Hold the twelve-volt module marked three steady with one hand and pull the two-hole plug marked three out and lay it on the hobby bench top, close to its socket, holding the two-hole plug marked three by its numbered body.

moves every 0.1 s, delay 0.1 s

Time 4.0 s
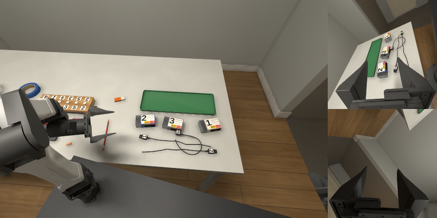C554 R624639282529536588439436547075 L457626330588533533517544412075

hold
R499500504499499501500 L501501501502502501500
R497500510498498502500 L503502504505504503500
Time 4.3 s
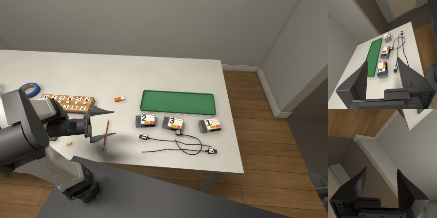C554 R624639282529536588439436546075 L457626330589533533517544412075

R490501522495496504500 L508506510512510507500
R480502535491493506500 L513511516520517512500
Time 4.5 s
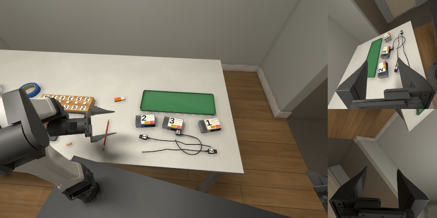C554 R621640284527538588439435546075 L455627330589533532514547413075

R468503541488491507500 L517514520525523515500
R458505541486491507500 L519516522528525516500
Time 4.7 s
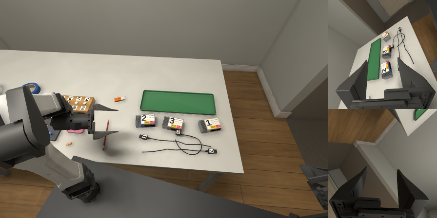C554 R619640290521544587440436547075 L460628334589536526501558419075

R450507537485491506500 L521517522529527515500
R446508533485490505460 L522517522530527514500
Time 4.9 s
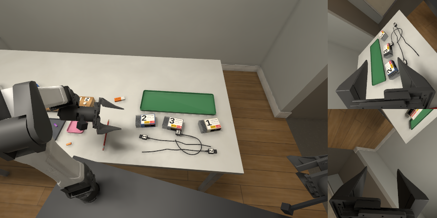C554 R610641297515552584440437549075 L461631337589541520483570431075

R445508530485490503460 L521518522530528512500
R444509528485490501460 L521518523530528512500
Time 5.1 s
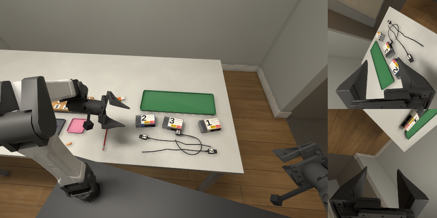C554 R600643303508559580439440551064 L465634340588545513467579448075

R443510525485491499479 L520519523530528511500
R444510522486491497500 L520519522530528510500
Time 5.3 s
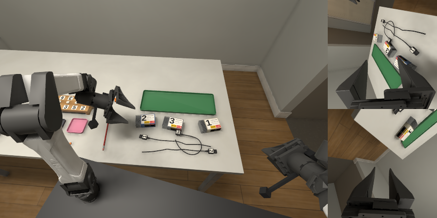C554 R588645309502568573435445553032 L469638345586550505452584475075

R443510520486491496500 L520520521530529508500
R442511520487490494500 L520521520530530508500
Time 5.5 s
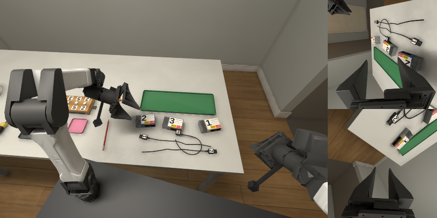C554 R581646313500573568431451554032 L475640350584554500446584499075

R442512520488490493500 L519522520530530507500
R441513522489490491500 L519522519530530506500
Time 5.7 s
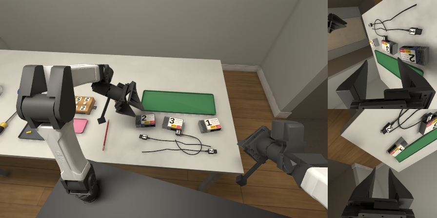C554 R574647316500577564428456553032 L477643352582557496444581517075

R442513522490491490500 L520522518529530505500
R443514521492491489500 L520522516528530505500
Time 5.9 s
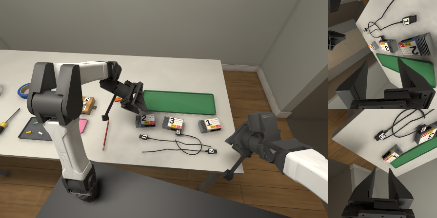C554 R564649320500581559422463551032 L481647356579561493447574542075

R443515520493490488500 L520523516528530504500
R444516520495490487500 L519524515528531503500
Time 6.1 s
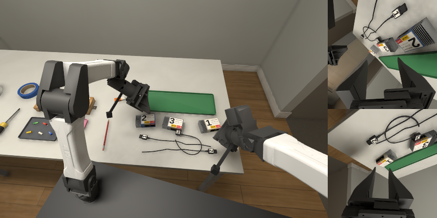C554 R554651324503583556418470548032 L484650358575565489454564562075

R445518521497490487500 L519526514529531502500
R446520522499489486500 L519527513529532502500
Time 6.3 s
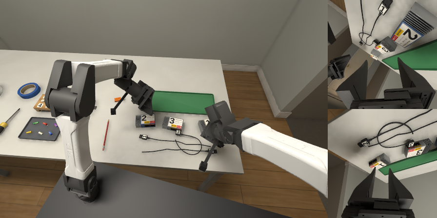C554 R544654327506584554413478544032 L487654361572568487466551579075

R448524522500489486500 L519527511529532501500
R450529523502489486500 L519527509528532501500
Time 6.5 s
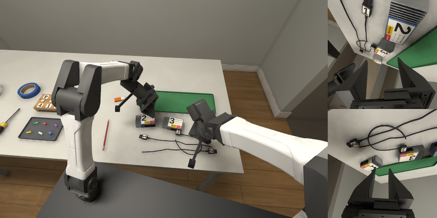C554 R535657331509584554409485538032 L490659362569571485482536591075

R457531522503490487500 L517526506526529500500
R469531520504491489500 L514524502522525500500
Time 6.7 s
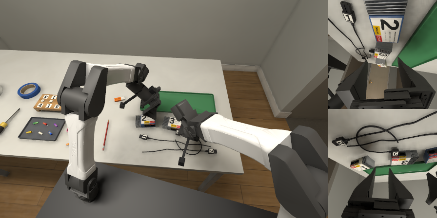C554 R523664336512581557405493531032 L492665364566574485504516599075

R481526516504493492500 L509520499516519500500
R490520511503495494500 L506515499510513501500
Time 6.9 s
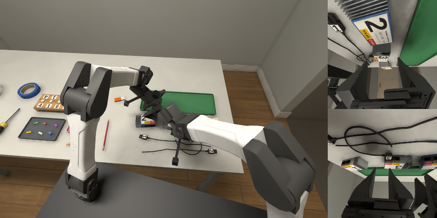C554 R519667338514580559404497527032 L494667364564575486514507599075

R495513507502497497500 L503510499506508501500
hold
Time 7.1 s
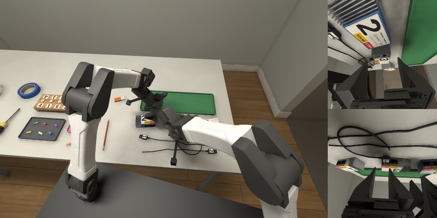C554 R518671340515578560403499524032 L495669364563576486521501598075

R498502503501499499500
L500504498
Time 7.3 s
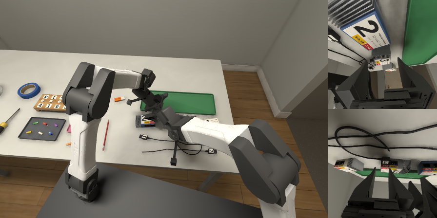C554 R518671340514578561403500524032 L495670364563576486523500597075

hold
R500502502 L504505497499501500500
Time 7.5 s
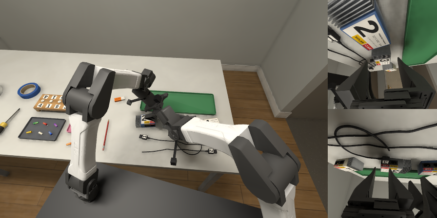C554 R518671340515578561403500524032 L495670364563576486523500597075

R499504504500499500500 L509508496499501498500
R498505506 L514513494498500497500
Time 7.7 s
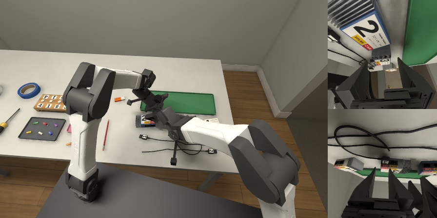C554 R520671341515578561403500524032 L498670364563576485523500597075

R497507508500498501500 L518518494497499495500
R498508510 L517520494497499495500
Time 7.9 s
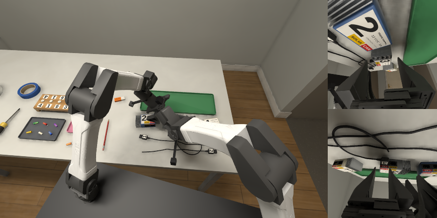C554 R520672342514578561403500523032 L500672363564575484523500597075

R499509511500499502500 L514520495497499495500
R499509511500499502500 L510516495
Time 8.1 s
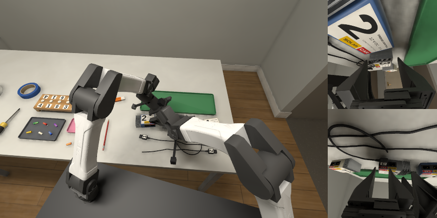C554 R520673344513578561402499522032 L503675363567572484523501597075

R499509510 L506512496498500497475
R498508508500498501500 L504508497
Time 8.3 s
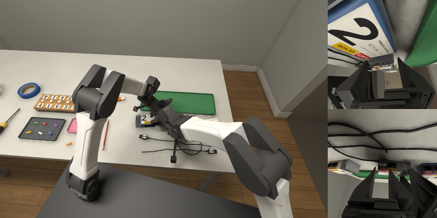C554 R520675345512578561402498522032 L505677362568571484522501598075

R498506506
hold
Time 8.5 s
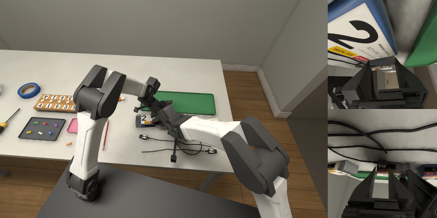C554 R517677346511579561402498520032 L503679362569570483522501598060

hold
hold
R500503504
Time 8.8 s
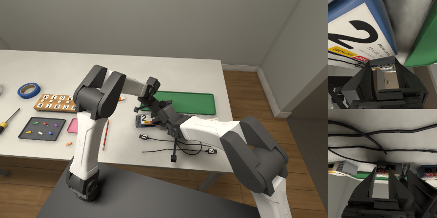C554 R519676346511579561402498520032 L505678362569570483522501597060

R501505506501501501500
R502507507
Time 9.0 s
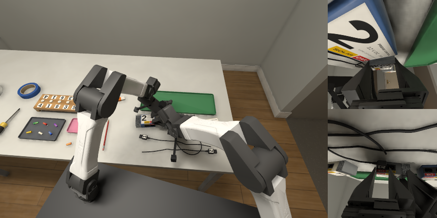C554 R519677347511578561402498521032 L505678362569570483522501597060

R503507507500502500500
R502507506500502500500
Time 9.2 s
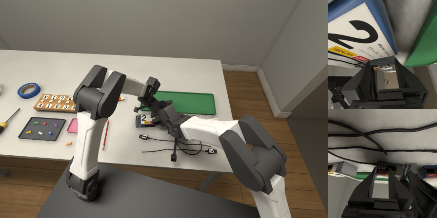C554 R520678348511578561402497521032 L505678362569570483522501597060

R501506505
hold
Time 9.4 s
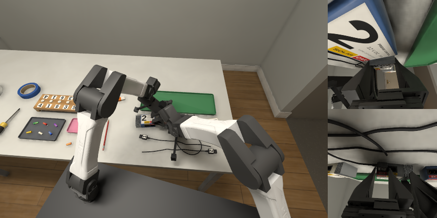C554 R520679349512578561403497522032 L505678362569570483522501597060

hold
R500501502500500500480
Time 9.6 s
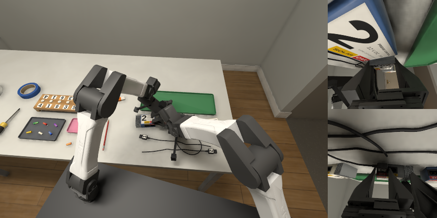C554 R520679349512578561403497522032 L505678362569570483522501597060

hold
hold
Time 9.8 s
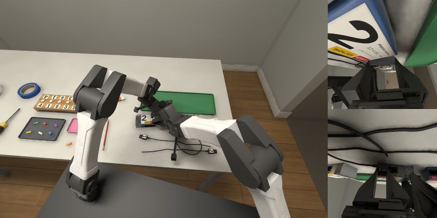C554 R520679349512578561403498522021 L505678362569570483522501597060

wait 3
R497503493497498500500 L491513504502498505500
R494504484494494500500 L482522511505497510500
R492507473490484501500 L476529520509495514500
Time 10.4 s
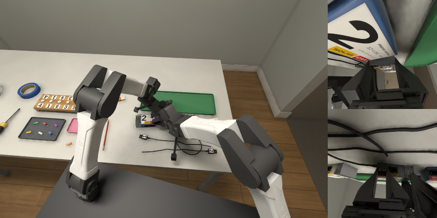C554 R520679349512579561402498522021 L504678363569571484522501598060

R489510463487478502500 L472533529512493517500
R489510461485495499500 L471534531513493518500
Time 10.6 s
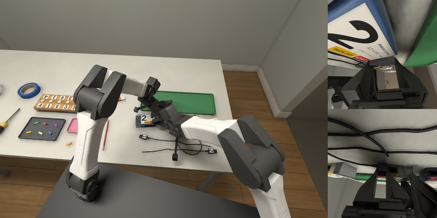C554 R520679348508579561401497516021 L504678363568571484521501598060

R490509461484513496500 L471534531
R489509461485499498500 L471534531
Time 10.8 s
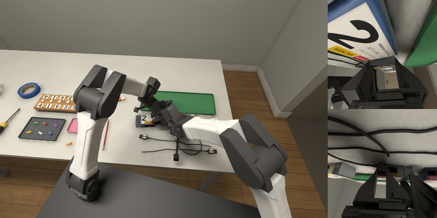C554 R517680347508579560402496518021 L502679363568571485521501598060

R489509461488477501500 L472534532514493517500
R490508462487487499500
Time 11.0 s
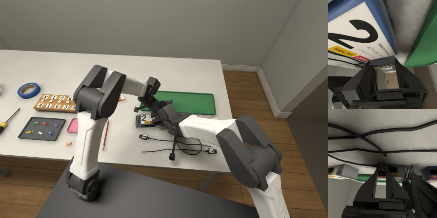C554 R519679348509580560402497519021 L504678363568572484522501598060

R490508461486507496500 L472534532
R490508462486497498500 L471535530513493517500
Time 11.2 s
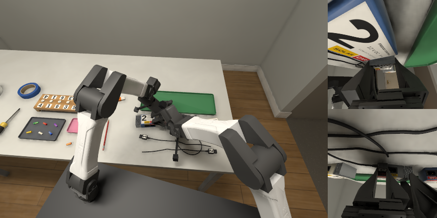C554 R519679347509580560402497519021 L504678363568572484522501598060

R490508463488477501500 L471536528512493517500
R491508464488487500500 L471536528
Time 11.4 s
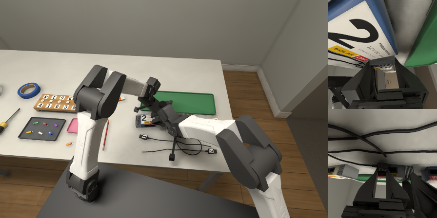C554 R519679347512580559403498523021 L504678363568571484522501598060

R491508463486511496500
R491507463486517495500
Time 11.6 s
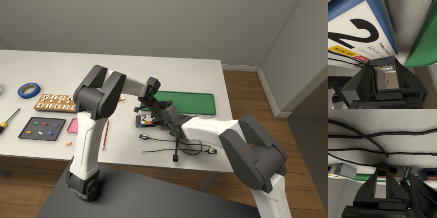C554 R519679347509579560402497519021 L504678363568571484522501598060

hold
R493506465488501498500
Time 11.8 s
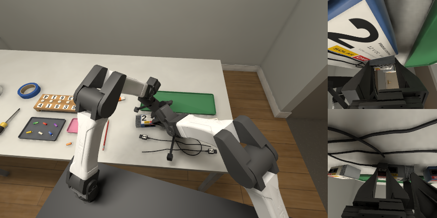C554 R517680346520580557405500532021 L502679362568571484523500597060

hold
R492507466488496500500
R489508462488480503500 L471536529
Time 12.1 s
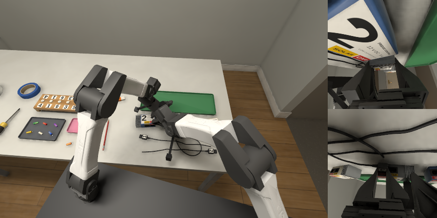C554 R519679346520580557406500533021 L504678363568571484523500597060

R487508457488467505500 L471535529511492517500
R487508456486484502500
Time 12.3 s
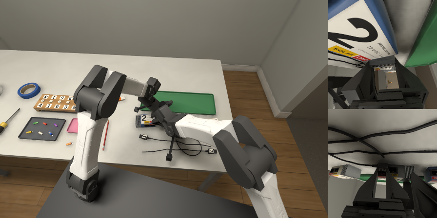C554 R519679346518580558404500529021 L504678363568571484523500597060

R487508458485507498500 L472535528
R488508463487499500500 L472536526
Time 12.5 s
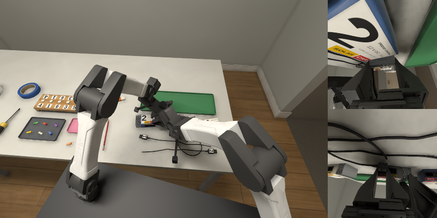C554 R519679345509580559401499517021 L504678363568571483523501597060

R494508480493482503500 L471537520509495516500
R501506492496494501500 L471537518
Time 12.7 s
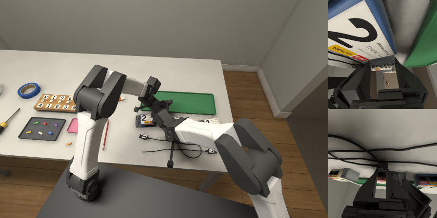C554 R513680337512584552402501521021 L502679363568572486520501598060

R501501495497515497500 L471537516
R500501498499506500500 L470538514508497517500
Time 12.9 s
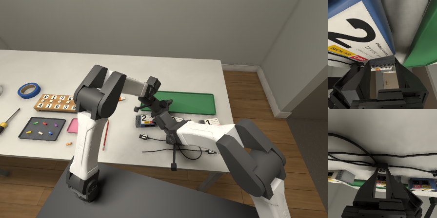C554 R516681336506585552401501511021 L504678364568572486520500598060

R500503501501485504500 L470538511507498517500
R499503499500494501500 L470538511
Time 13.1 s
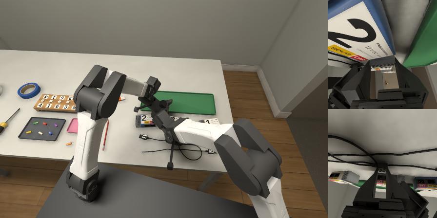C554 R514681336511586551402501519021 L502679363568572486519501598060

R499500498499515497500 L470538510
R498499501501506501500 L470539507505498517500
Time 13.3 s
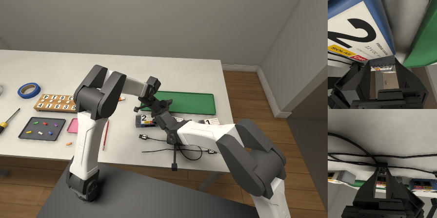C554 R516681336507585552401501512021 L504678364568572486519501598060

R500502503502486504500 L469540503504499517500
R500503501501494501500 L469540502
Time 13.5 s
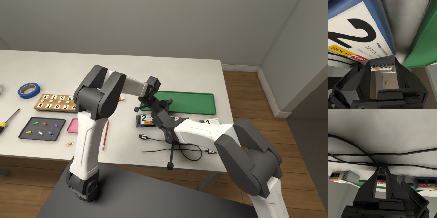C554 R514681336513585551403501522021 L502679363568572486519501598060

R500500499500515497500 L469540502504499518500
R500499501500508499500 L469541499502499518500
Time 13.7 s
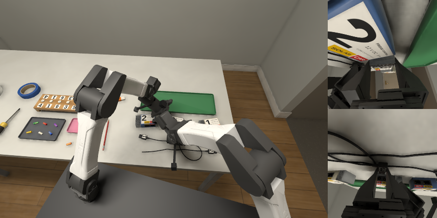C554 R516681337507585553401500513021 L504678364568572486519501598060

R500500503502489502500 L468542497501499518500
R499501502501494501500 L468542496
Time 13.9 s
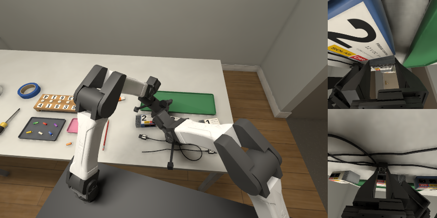C554 R514681336513585551403501523021 L502679363568572486519501598060

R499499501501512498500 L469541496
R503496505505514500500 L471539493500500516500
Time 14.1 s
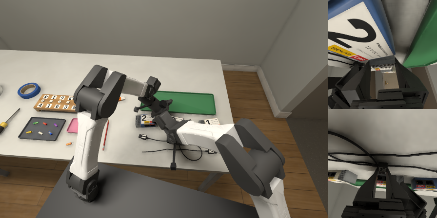C554 R517681337510584553401501517021 L504678364568572486519501598060

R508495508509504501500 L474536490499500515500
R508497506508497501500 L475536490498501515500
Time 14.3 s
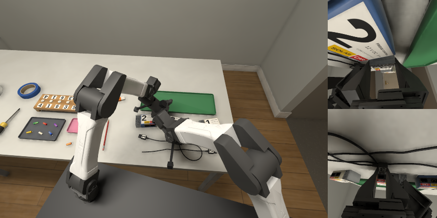C554 R515681337515583553403501526021 L502679363568572486519501598060

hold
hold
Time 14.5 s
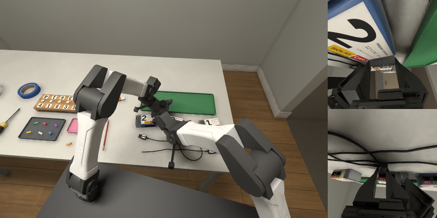C554 R519680339514581557403500524021 L504678364568572486519501598060

hold
R501494503497499502500 L479528492499500512500
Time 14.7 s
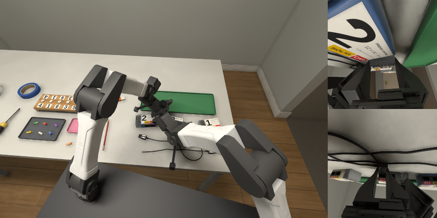C554 R519680339514580558403499523021 L504678364568572486520501598060

R502492505493498503500 L484521494499500509500
R506493508490498503500 L489515495499500506500
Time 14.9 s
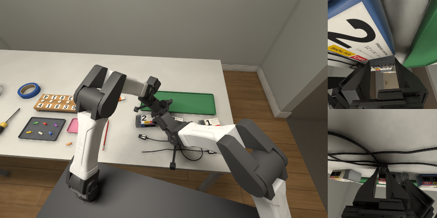C554 R520680339512583555403499522021 L505678364568572486520501598060

R510496510490498503500 L494509497500500504500
R514504508490499502500 L496505498500500502500
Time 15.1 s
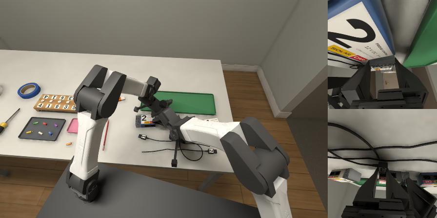C554 R520679340510585552402499522021 L505678364568571485520501598060

R515509505491500502500 L497503501500499501500
R511511502
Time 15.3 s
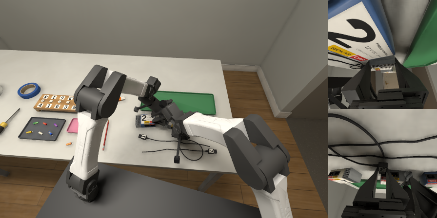C554 R524680342509588546402499521021 L505678364569571485520501598060

R507510502496500501500 L498503500
R504506502
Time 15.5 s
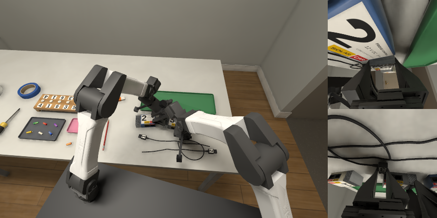C554 R525681342508590544402498522021 L505678364569571485520501598060

hold
hold
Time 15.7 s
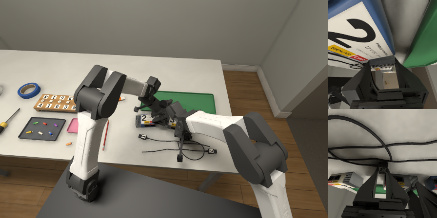C554 R525682342508590543402498521021 L505678364569571485520501598060

R501502501500500500515 L499501501500500501516
L500499501500500500500
hold
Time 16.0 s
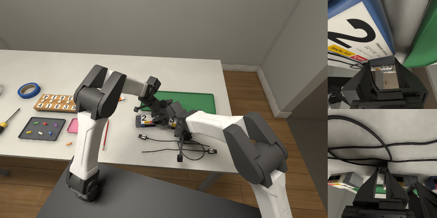C554 R525682342508590543402498521036 L505678364569571485520501598072

R502501500 L500499501
R502496498501500499500 L498494501
R503489495502500499500 L494486501
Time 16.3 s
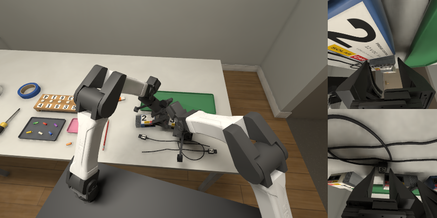C554 R525682342508590543402498521036 L505678364569571485520501598075

R506474488505500498500 L486472502
R506459481508500498500 L478460503
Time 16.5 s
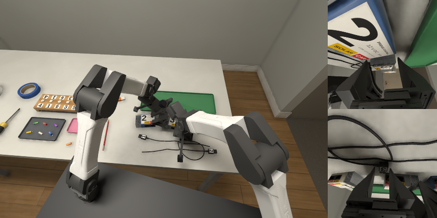C554 R523682341508590544402499521036 L502677363568571485519502598075

R506451473511500498500 L470454505
R507452470511500499500 L466456505
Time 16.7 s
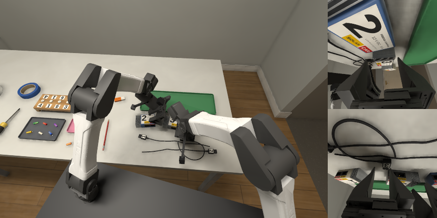C554 R527675339510588547402500521036 L501671364568572485520502598075

R508465473509500499500 L471466503
R507478479506501499500 L479477502
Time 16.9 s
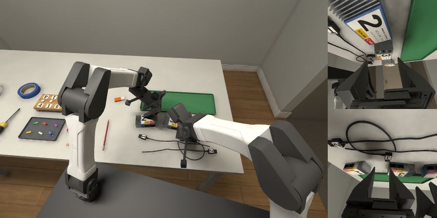C554 R525667333510584553402499521036 L492664364568572486519501598075

R505489487 L488487501
hold
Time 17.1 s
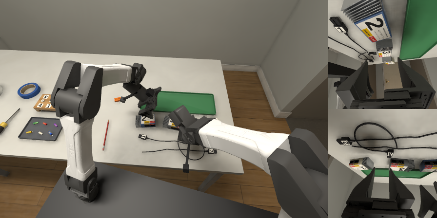C554 R529662330511582556402498521036 L490659365568572485520502598075

hold
hold
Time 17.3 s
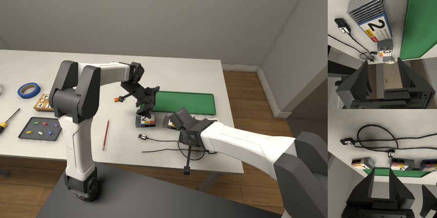C554 R529661328511582557402499522036 L489659365568572485520502598075

hold
hold
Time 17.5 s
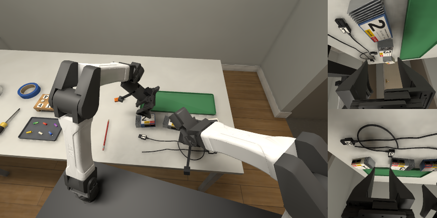C554 R529661328511582557402499521036 L489659365568572485520503598075

hold
hold
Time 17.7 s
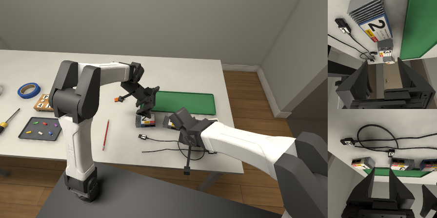C554 R529661328511582557402499521036 L489659365568572485520503598075

hold
hold
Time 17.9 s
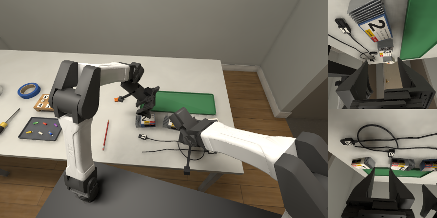C554 R529661328511582557402499521036 L489659365568572485520502598075

hold
hold
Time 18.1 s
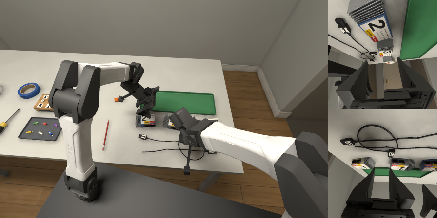C554 R529661328511582557402499521036 L489659365568572485520502598075

done
